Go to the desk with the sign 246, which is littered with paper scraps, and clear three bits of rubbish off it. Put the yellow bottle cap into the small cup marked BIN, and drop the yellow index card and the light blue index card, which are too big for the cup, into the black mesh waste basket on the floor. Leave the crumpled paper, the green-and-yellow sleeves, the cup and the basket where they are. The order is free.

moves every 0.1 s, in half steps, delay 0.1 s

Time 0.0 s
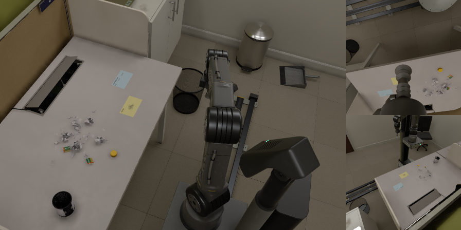C551 R549750477500600500468500405040e543684392

hold
R481512497
R451532492
R426546490
R412554487
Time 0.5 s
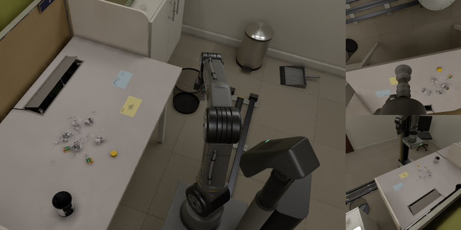C551 R542755476500600500468500405040e542684391

R407558485
R405560486
R405560486
R407558485
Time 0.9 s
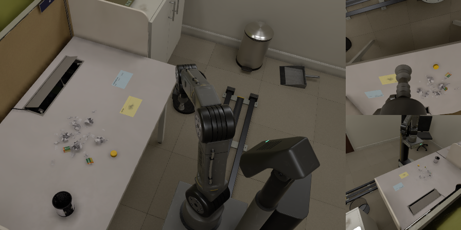C551 R524766473500600500468500405040e538684393

R407560485
R408560487
R406558488
R408558487
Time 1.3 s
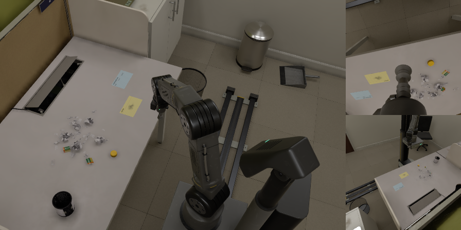C551 R501781470500600500468500405040e529687399

R407558485
R407560485
R408560487
R408562487
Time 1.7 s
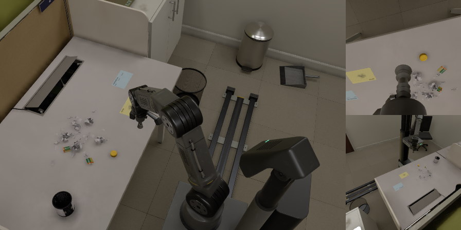C551 R480794467500600500468500405040e516692404

R412566487
R418572487
R428582489
R438590491
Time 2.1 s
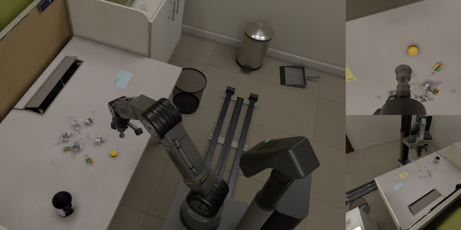C551 R461810464500600500468500405040e501702409

R456588493
R476578495
R491552499
R496520502
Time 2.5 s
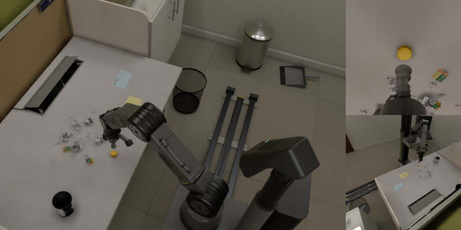C551 R453828463500600500468500405040e490714415

hold
hold
R500504500
R499526498
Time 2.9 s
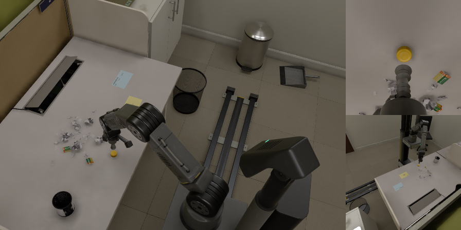C551 R453829463500600500468500405040e490716415

R499546498
R498550501
R500542500
R500528500
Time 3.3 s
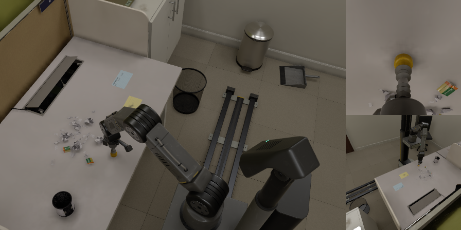C551 R452838463500600500468500405040e487721418

R500516500
R500508500
hold
R500502500500500500460
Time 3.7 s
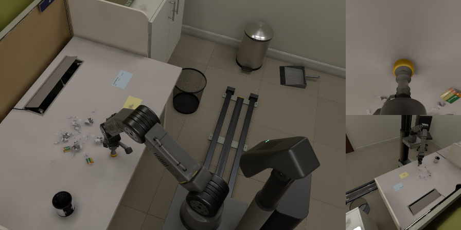C551 R452841463500600500468500405040e486724419

hold
hold
hold
hold
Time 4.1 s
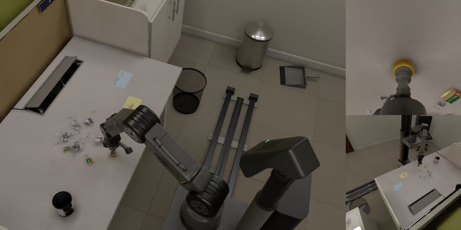C551 R452841463500600500468500405000e486724419

hold
R500498500
R500486500
R499468498
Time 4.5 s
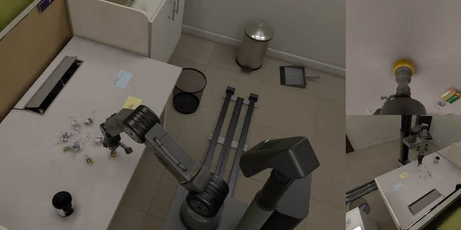C551 R452841463500600500468500405000e486724419

R498448496e510468476
R496438495
R491440489
R490450482
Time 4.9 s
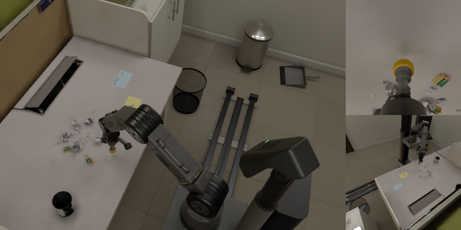C551 R452830461500600500468500405000e488717415

R492470486
hold
hold
hold
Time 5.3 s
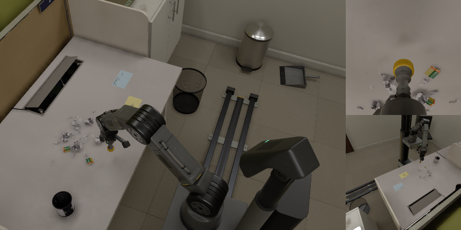C551 R450824459500600500468500405000e490713411

R482486473
R463470444
R452462422
R447464416
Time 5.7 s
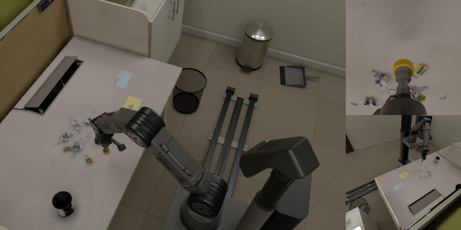C551 R445820451500600500468500405000e489711407

R443466411
R442470409
R441474410
R441480410
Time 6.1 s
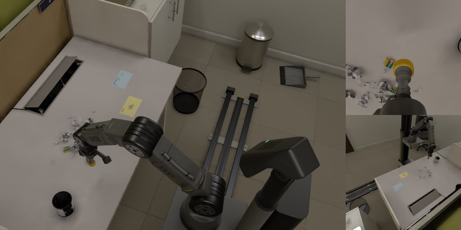C551 R433813431500600500468500405000e488707395

R442484407
R442488407
R440498408
R441508412
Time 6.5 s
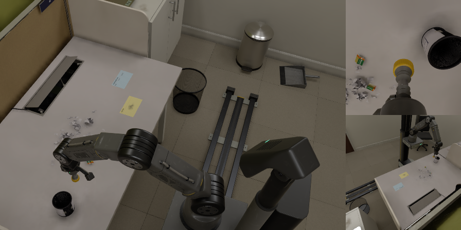C551 R421810413500600500468500405000e485708385

R453518424
R464522441e476528469
R480516467
hold
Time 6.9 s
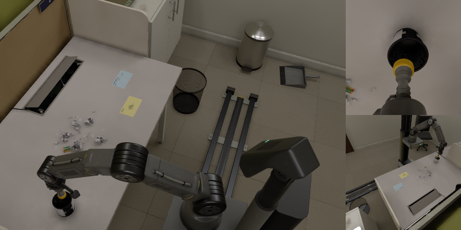C551 R410813397500600500468500405000e480714377

hold
hold
R499528498
R499556498
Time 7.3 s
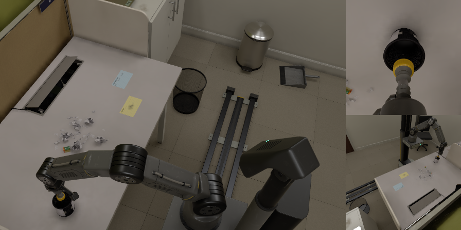C551 R410814395500600500468500405000e479715376

R499570498
R500572500
R500566500
R500554500500500500530
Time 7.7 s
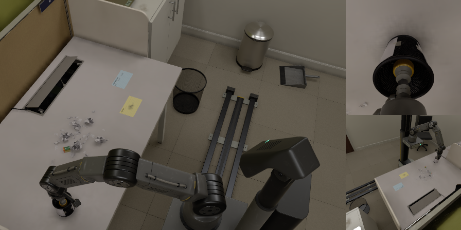C551 R410830395500600500468500405000e474722377

R500530500
R500510500
hold
hold
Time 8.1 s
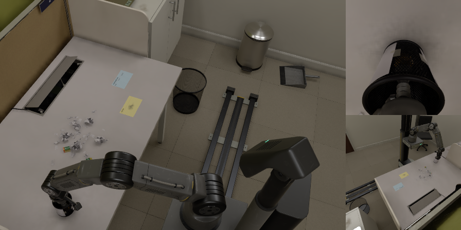C551 R409835395500600500468500405040e471727377

hold
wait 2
R500466500
R500430500
R503410501
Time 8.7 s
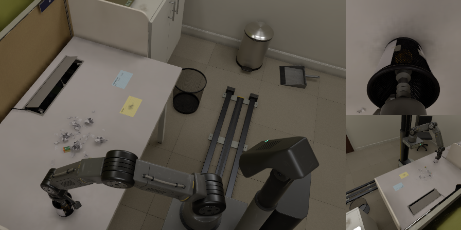C551 R409830395500600500468500405040e473725377

R501406513
R502430545
R503460579
R502488597
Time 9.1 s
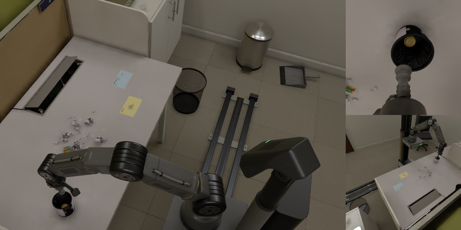C551 R410813402500600500468500405040e479715379

R504506602
R504516602
R504520602
R504524602
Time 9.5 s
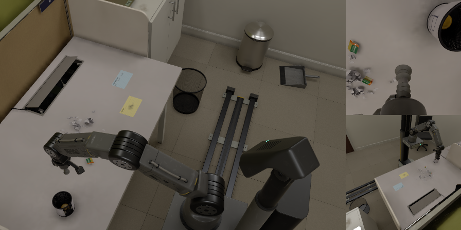C551 R411814424500600500468500405040e478718390

R503530601
R503534601
R505534600e490554554
R504534598e492558553
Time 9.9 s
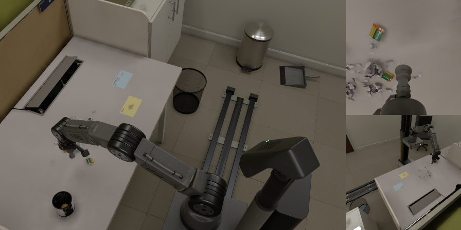C551 R411821447500600500468500405040e475728403

R503532594e497562555
R503530584
R502524566
R501512539
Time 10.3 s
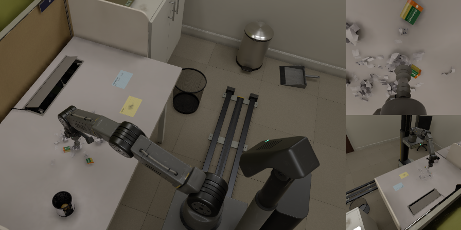C551 R412827465501600500468500405040e474741415

R501504513
hold
hold
hold
B500496500
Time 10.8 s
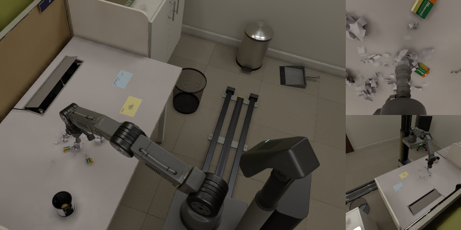C551 R412829470500600500468500405040e475746418

B500488500
B500479500
B500471500
B500463500
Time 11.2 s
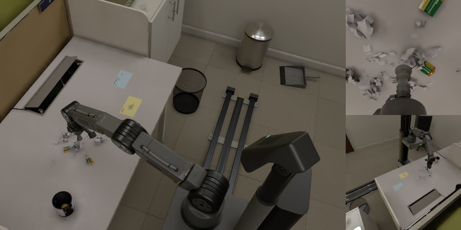C551 R414829474500600500468500405040e476746423

B499456500
B499450500
B500445500
B500440500
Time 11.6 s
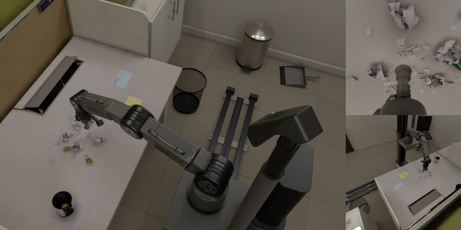C551 R420829492500600500468500405040e483746441

B500436500
B500433500
B499432500
B499431500
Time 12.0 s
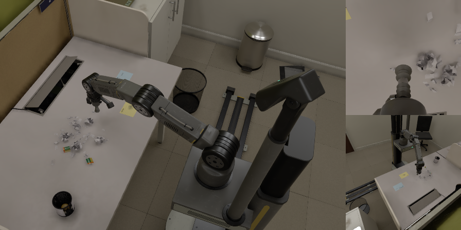C551 R429829518500600500468500405040e492746467

B500432500
B500433500
B499435500
B499438500
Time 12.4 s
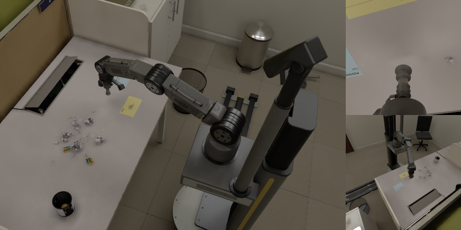C551 R438829544500600500468500405040e502746496

B500443500
B500448500
B500454500
B500461500
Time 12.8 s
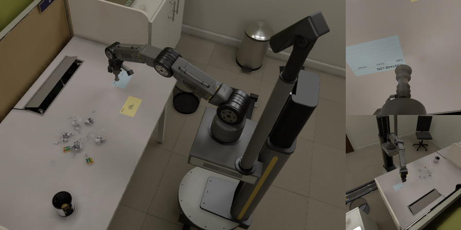C551 R447829569500600500468500405040e510746520

B500468500
B500476500
B499484500
B500493500
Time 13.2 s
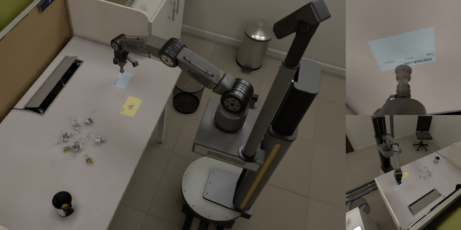C551 R453829586500600500468500405040e515746534

hold
hold
hold
hold
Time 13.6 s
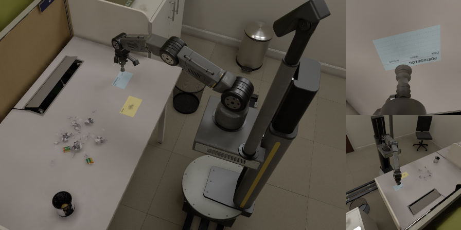C551 R453829587500600500468500405040e515746536

hold
hold
R498520494
R497540488
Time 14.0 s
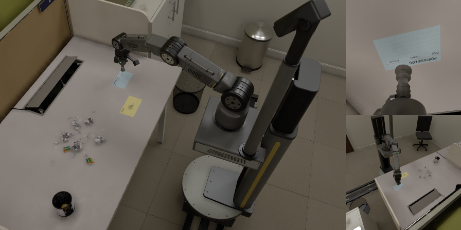C551 R453829587500600500468500405040e515746536

R496550486
R498552490
R498544494
R499534498
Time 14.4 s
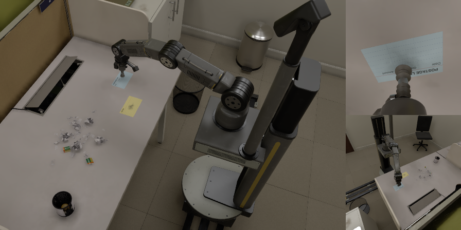C551 R453839585500600500468500405040e514751536

R500524500
R500516500
hold
hold
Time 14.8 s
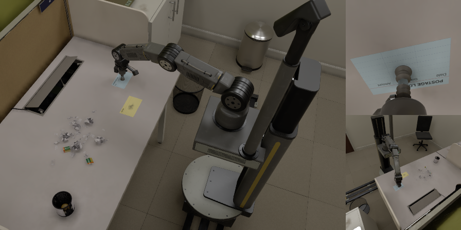C551 R452844584500600500468500405040e513755536

R500502500500500500460
hold
hold
hold
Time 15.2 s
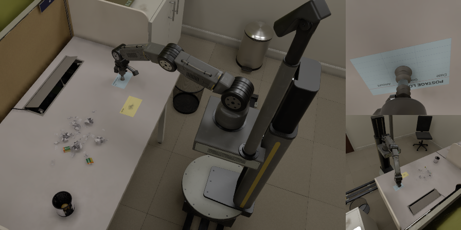C551 R452845584500600500468500405040e514755536

hold
hold
R500498500
R500478500
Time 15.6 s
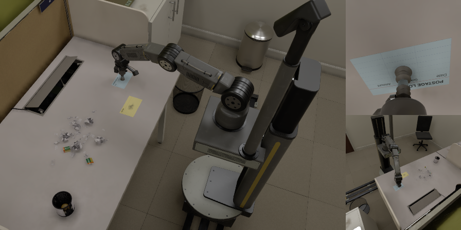C551 R452845584500600500468500405000e513755536

R504452498
R525434492
R548432484
R574452475
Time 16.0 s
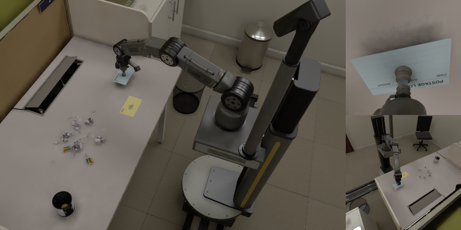C551 R456834583500600501468500405000e515746535

R593478468
R600488464
R602490464
R604492463
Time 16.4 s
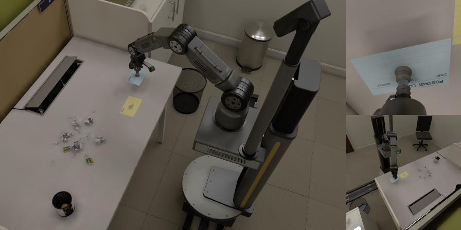C551 R476828576499600501468501405000e522724530

R603492466
R592492470
R576494475
R543498484
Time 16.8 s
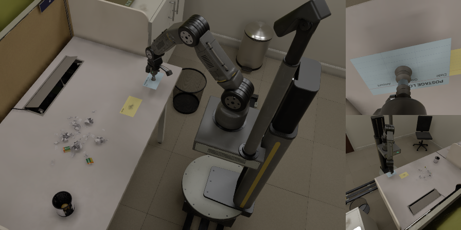C551 R497826569500600501468500405000e532710527

R515500494
hold
hold
hold
B500495500
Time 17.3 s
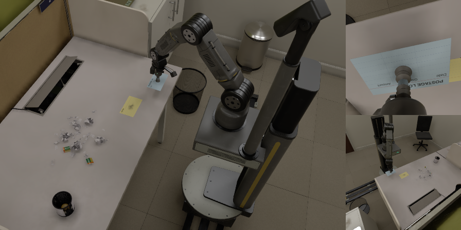C551 R501826567500600500468500405000e535707527

B500486500
B499475500
B499466500
B500457500
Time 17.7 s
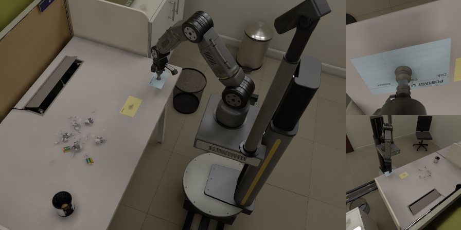C551 R503826573500600500468501405000e537707532

B500449500
B500444499
B500439499
B499436500
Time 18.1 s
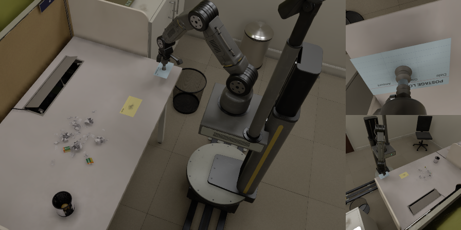C551 R510826593500600500468500405000e544707553

B499434500
B500433500
B500434500
B500438500
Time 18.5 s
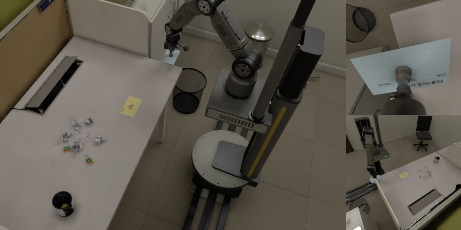C551 R520826621500600500468500405000e554707580

B500442500
B500448499
B499455499
B499464500
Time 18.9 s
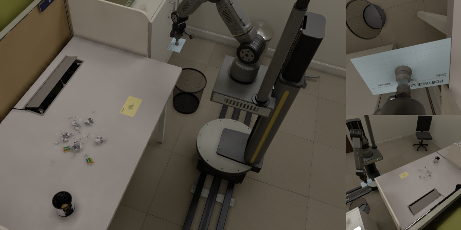C551 R528826646500600500468500405000e562707605

B501473500
B501482500
B499492500
hold
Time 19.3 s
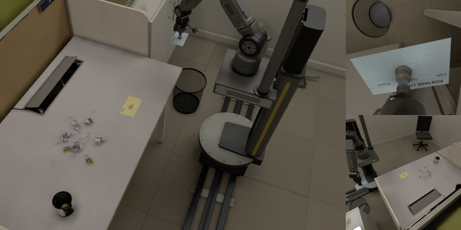C551 R532826658500600500468500405000e566707617

hold
hold
hold
hold
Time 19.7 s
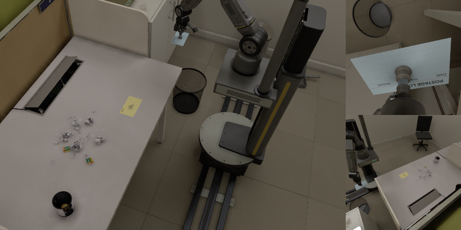C551 R533826658500600500468500405000e567707617

hold
R500504500
R500514500e500514500
R500526500e502528499
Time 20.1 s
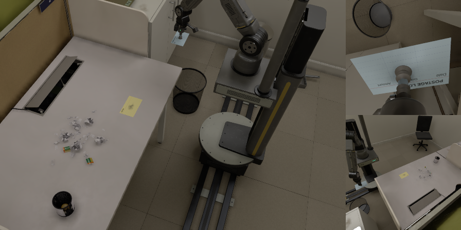C551 R533827658500600500468500405000e567708617

R500536500e502538499
R500544500e498544501
R500554500e495548504
R500548500e497546503
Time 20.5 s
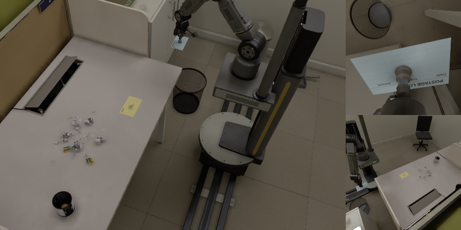C551 R533836658500600500468500405000e566716618

R500540500e500540500
R500538500e500540500
R500542500e500540500
R500542500e500542500
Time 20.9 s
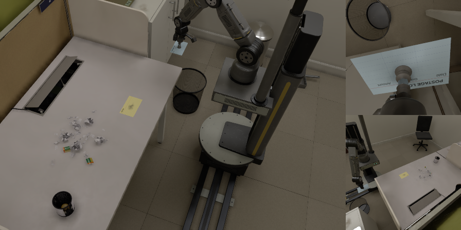C551 R533846658500600500468500405000e566725618

R500542500e500542500
R500540500e500540500
R500538500e502538499
R500540500e500540500
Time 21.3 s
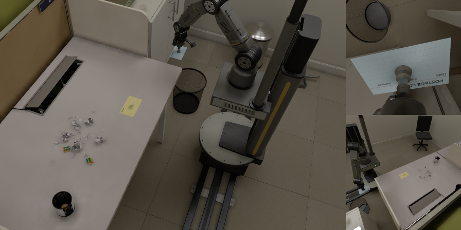C551 R533855658500600500468500405000e566734618

R500540500e499540498
R500538500e501538497
R500540500e500540500
R500540500e500540500
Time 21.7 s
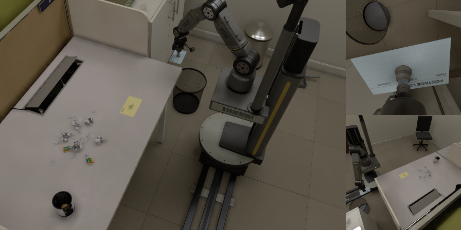C551 R533864658500600500468500405000e566743618

R500536500e502538499
R500526500e507532495
R500516500e505520496
hold
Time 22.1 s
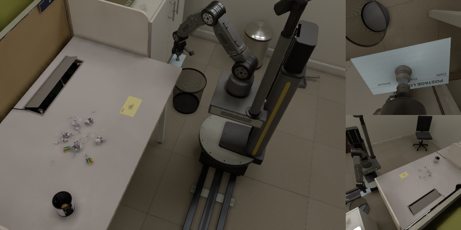C551 R533871658500600500468500405000e567752617

hold
R515526520
R530552541
R540568553
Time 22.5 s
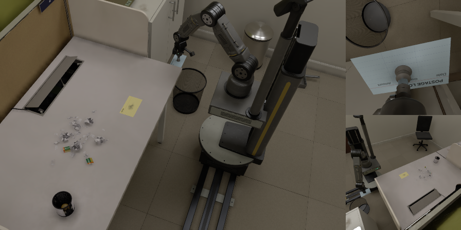C551 R535875661500600500468500405000e566754619

R543574556
R545578561
R545576561
R545576561
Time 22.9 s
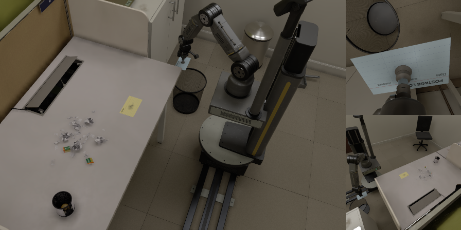C551 R544891674500600500468500405000e566765634

R545576561
R545576561
R545576561
R544578558
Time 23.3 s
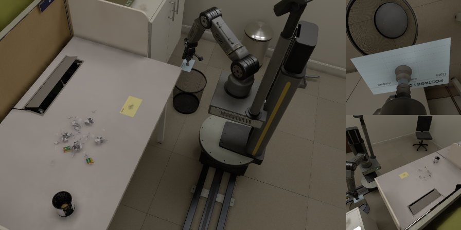C551 R554908688500600500468500405000e570780648

R542582554
R535588548
R530594541
R521600530
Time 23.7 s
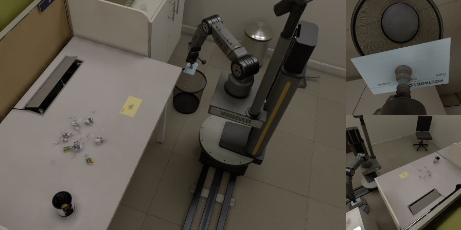C551 R563927699500600500468500405000e576799658

R515604520
R508606510
R503602503
R500590500
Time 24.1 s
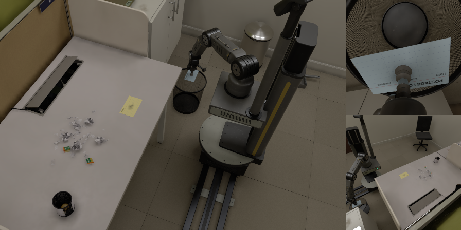C551 R566947703500600500468500405000e580823660

R500570500502500499530
R498538501
R497512499501500502500
hold
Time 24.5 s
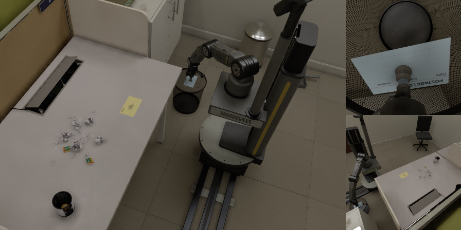C551 R566963703501600500468501405040e583841656

hold
hold
hold
hold
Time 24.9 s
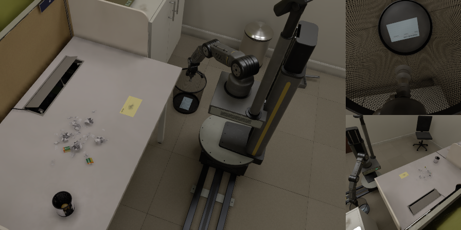C551 R566963703500600500468500405040e583841656

R501462502
R501422502
R500398500
R498392496e478382509
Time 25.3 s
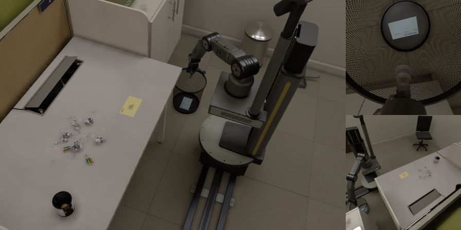C551 R566952703500600501468501405040e581831659

R493390494
R489392489
R485394480
R480396474
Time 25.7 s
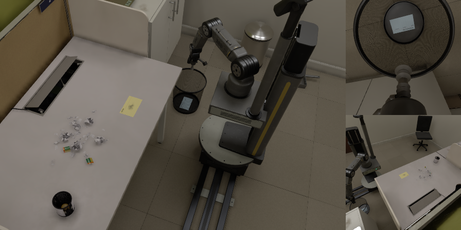C551 R564927701500600501467501405040e578805659

R475398467
R472402464
R469404461
R468406459
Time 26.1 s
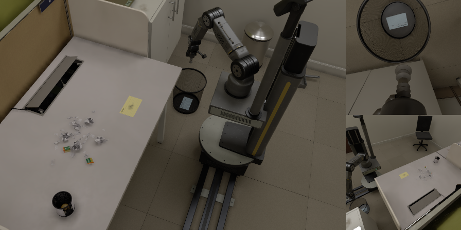C551 R559905694500600501468501405040e575783652

R468406459
R468404459
R470404459
R470404459
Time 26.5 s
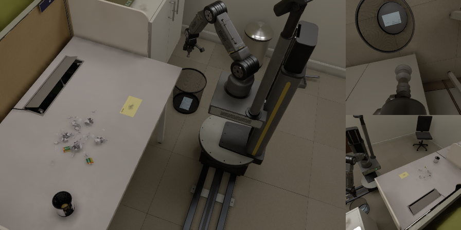C551 R552883684500600501468501405040e573765640

R468406459
R466406460
R468404459
R470404459
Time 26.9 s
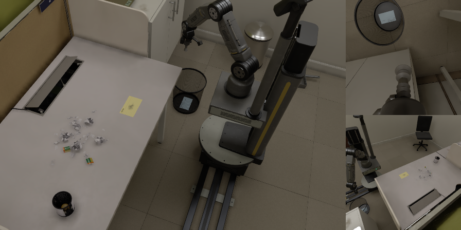C551 R545862675500600501467501405040e576750626

R470406459
R467408457
R465412447
R464420439
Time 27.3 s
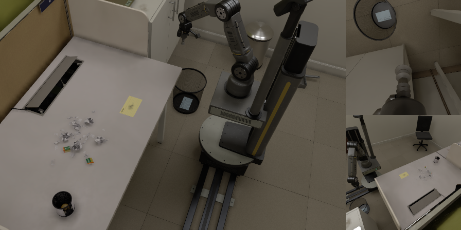C551 R538841665500600501467501405040e582740613

R463432427
R461446417
R460464406
R463478401
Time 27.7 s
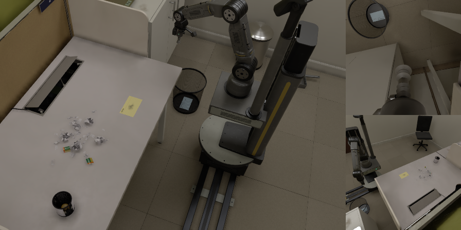C551 R530828651500600501468501405040e588734602

R464488398
R464494398
R462496399
R459498398
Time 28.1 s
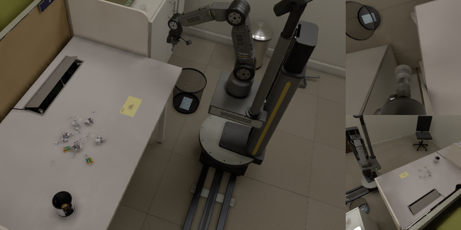C551 R521825626500600501468501405040e591732595

R454500400
R453502403
R449502404
R445504406
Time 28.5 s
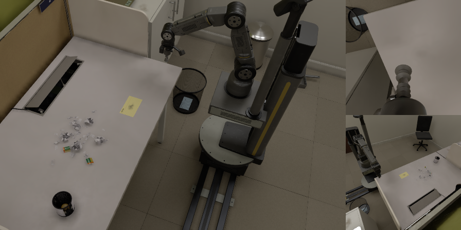C551 R511825604500600501467501405040e587733590

R442506407
R440506408
R440506408
R440506408
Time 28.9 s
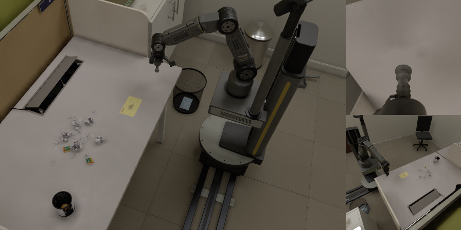C551 R498826583500600501467501405040e578738585

R442506407
R441508410
R441506410
R440506408
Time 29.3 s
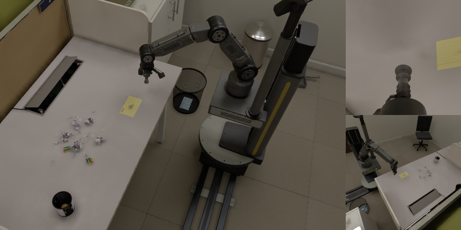C551 R484827563500600501467501405040e566746578

R442506407
R443508411
R450506423
R460504441
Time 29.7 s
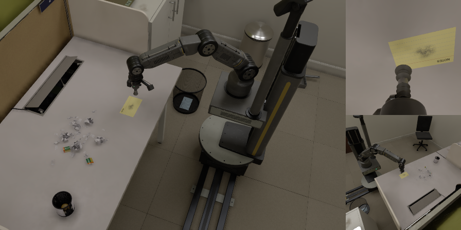C551 R472829543501600501468501405040e554759569

R478502468
hold
R498498501
hold
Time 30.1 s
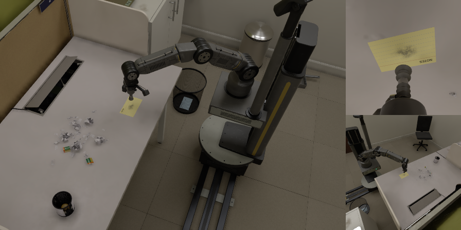C551 R468829537500600501468501405040e550768564

hold
R500532500
R500564500
R500570500
R500554500
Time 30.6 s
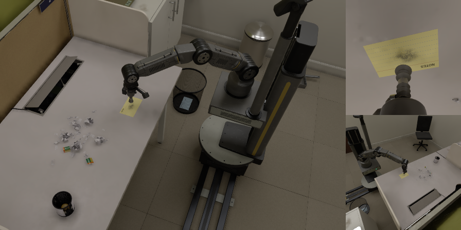C551 R468836537500600500468500405040e549769564

R500536500
R500520500
R500508500
hold
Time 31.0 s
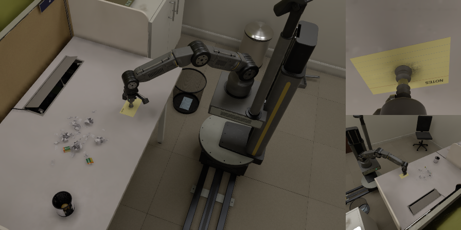C551 R468844537500600500468500405040e547772564

hold
R500502500500500500460
hold
hold
hold
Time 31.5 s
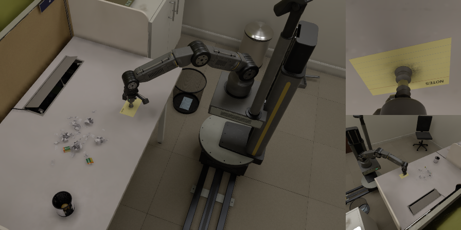C551 R468845537500600500468500405040e547772564

hold
hold
R500498500
R500484500
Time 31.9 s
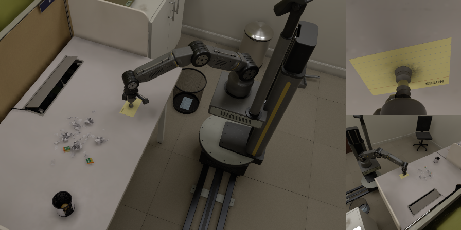C551 R468845537500600500468500405000e547772564

R501464502
R503446507
R507436512
R514440522
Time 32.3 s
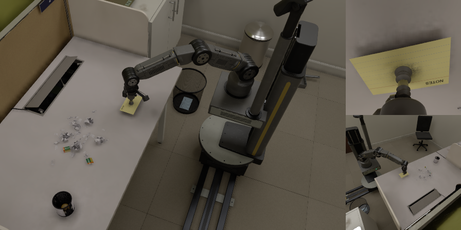C551 R468838537500600500468500405000e549769564

R518454527
R512474519
hold
hold
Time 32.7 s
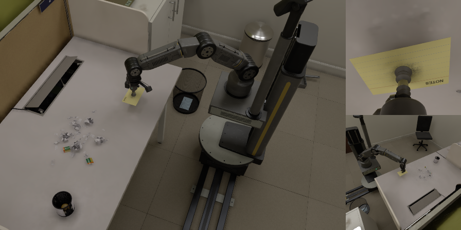C551 R471828542500600500468500405000e553762567

hold
R519498529
R538498560
R551494580
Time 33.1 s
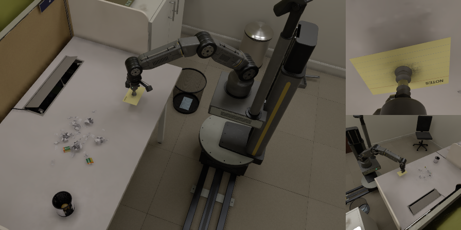C551 R472828544500600501468500405000e554759569

R555496585
R559494590
R559494590
R559494590
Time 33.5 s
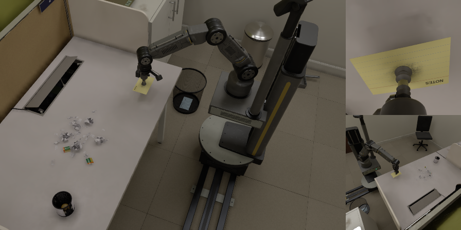C551 R484827563499600500468500405000e565746578

R557494589
R557496589
R559496590
R559494590
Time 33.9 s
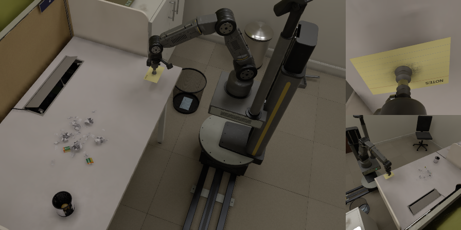C551 R497826583499600500468500405000e577738585

R558494591
R553498590
R550498594
R547500597
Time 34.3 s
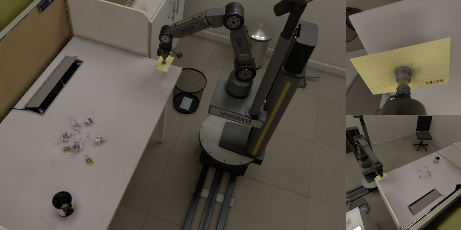C551 R510825603499600500468500405000e586734590

R546502598
R541502598
R537504599
R536506600
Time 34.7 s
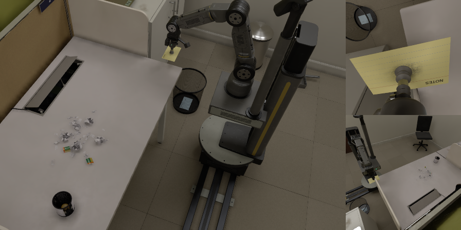C551 R519825622500600500468500405000e591732595

R536508600
R537518597
R536530596e476516530
R536544587
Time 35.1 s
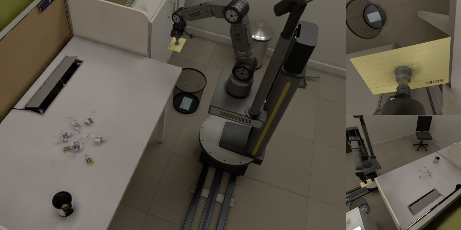C551 R529827647500600500468500405000e589734601

R537558578
R537572567
R534584555
R533590547
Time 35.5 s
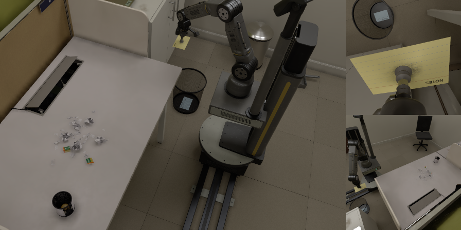C551 R537840664500600500468500405000e583739610

R531592543
R530594541
R531594539
R531594539
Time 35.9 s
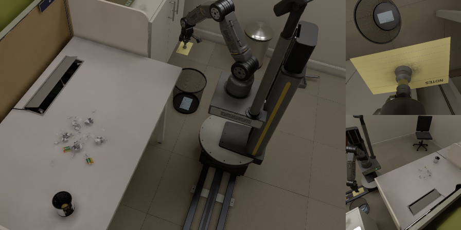C551 R543858673500600500467500405000e576748623

R530592540
R530594540
R532594541
R532594541
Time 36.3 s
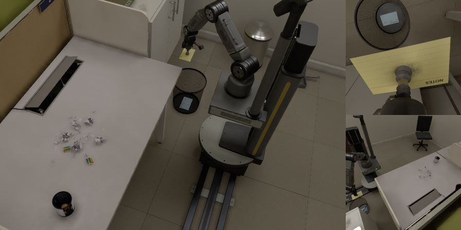C551 R551881683500600500468500405000e573761637

R530592541
R530592540
R531594539
R530596540
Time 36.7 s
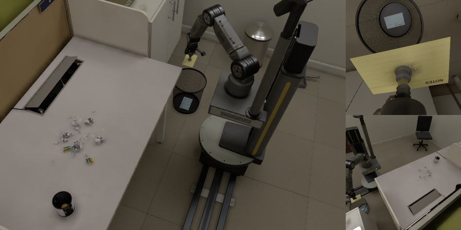C551 R558902692500600500468500405000e574778650

R528596536
R523598529
R519600525
R514604518
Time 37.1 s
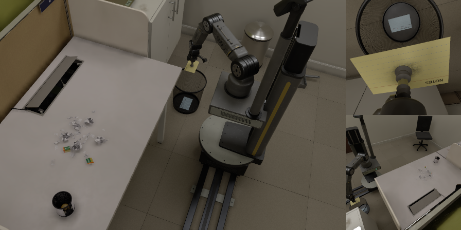C551 R564924700500600500467500405000e578799659

R510606513
R505606507
R501602502
R500588500
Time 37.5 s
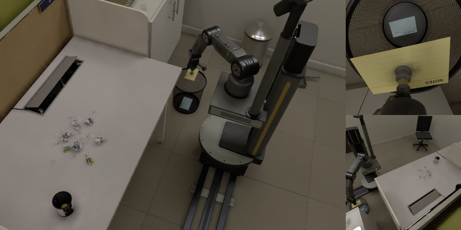C551 R566944703500600500468500405000e580823660

R500568500
R500538500
hold
R500500500
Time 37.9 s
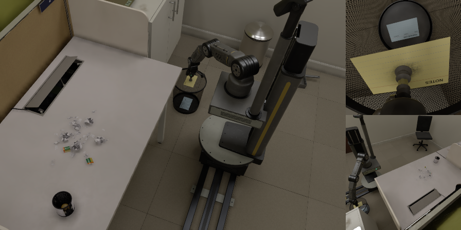C551 R566962703500600500468500405000e583841656

hold
R500500500500500500530
hold
hold
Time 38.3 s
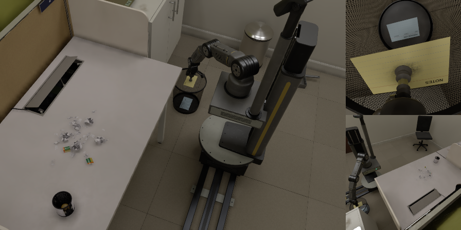C551 R566963703500600501468500405000e583841656

hold
hold
hold
hold
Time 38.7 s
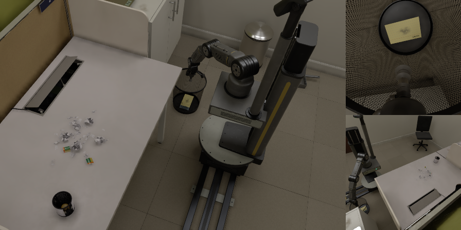C551 R566963703500600501468500405040e583841656

hold
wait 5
R500466500
R500428500
R500408500
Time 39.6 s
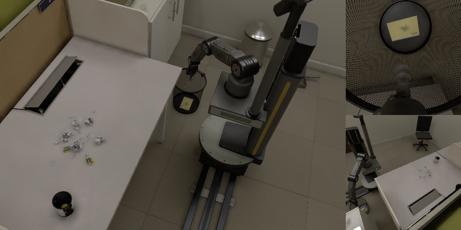C551 R566957703500600501468501405040e582837657

R499404498
R496400495e478396500
R492404490
R491420489
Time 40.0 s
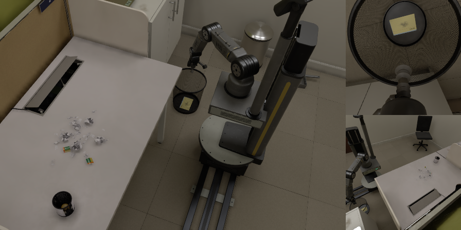C551 R565936702500600501468501405040e579813660

R492438490
R495466493
R498490496
hold
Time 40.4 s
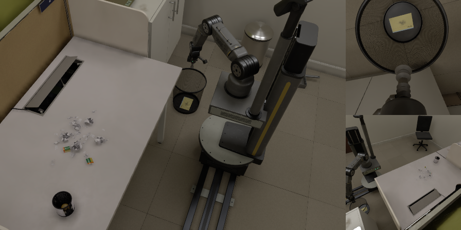C551 R564925700500600501468501405040e577800658

hold
hold
hold
hold
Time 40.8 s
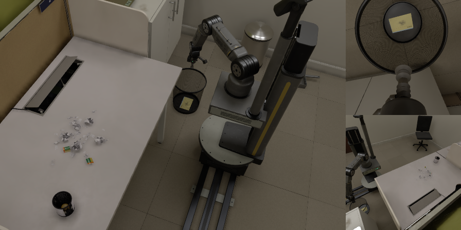C551 R564925700500600501468500405040e577800658

hold
hold
hold
hold
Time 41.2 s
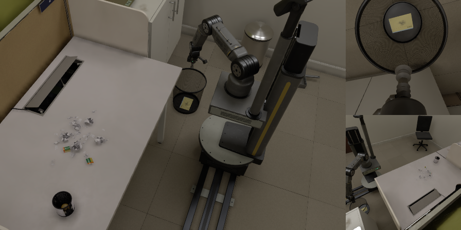C551 R564925700500600501468500405040e577800658

done
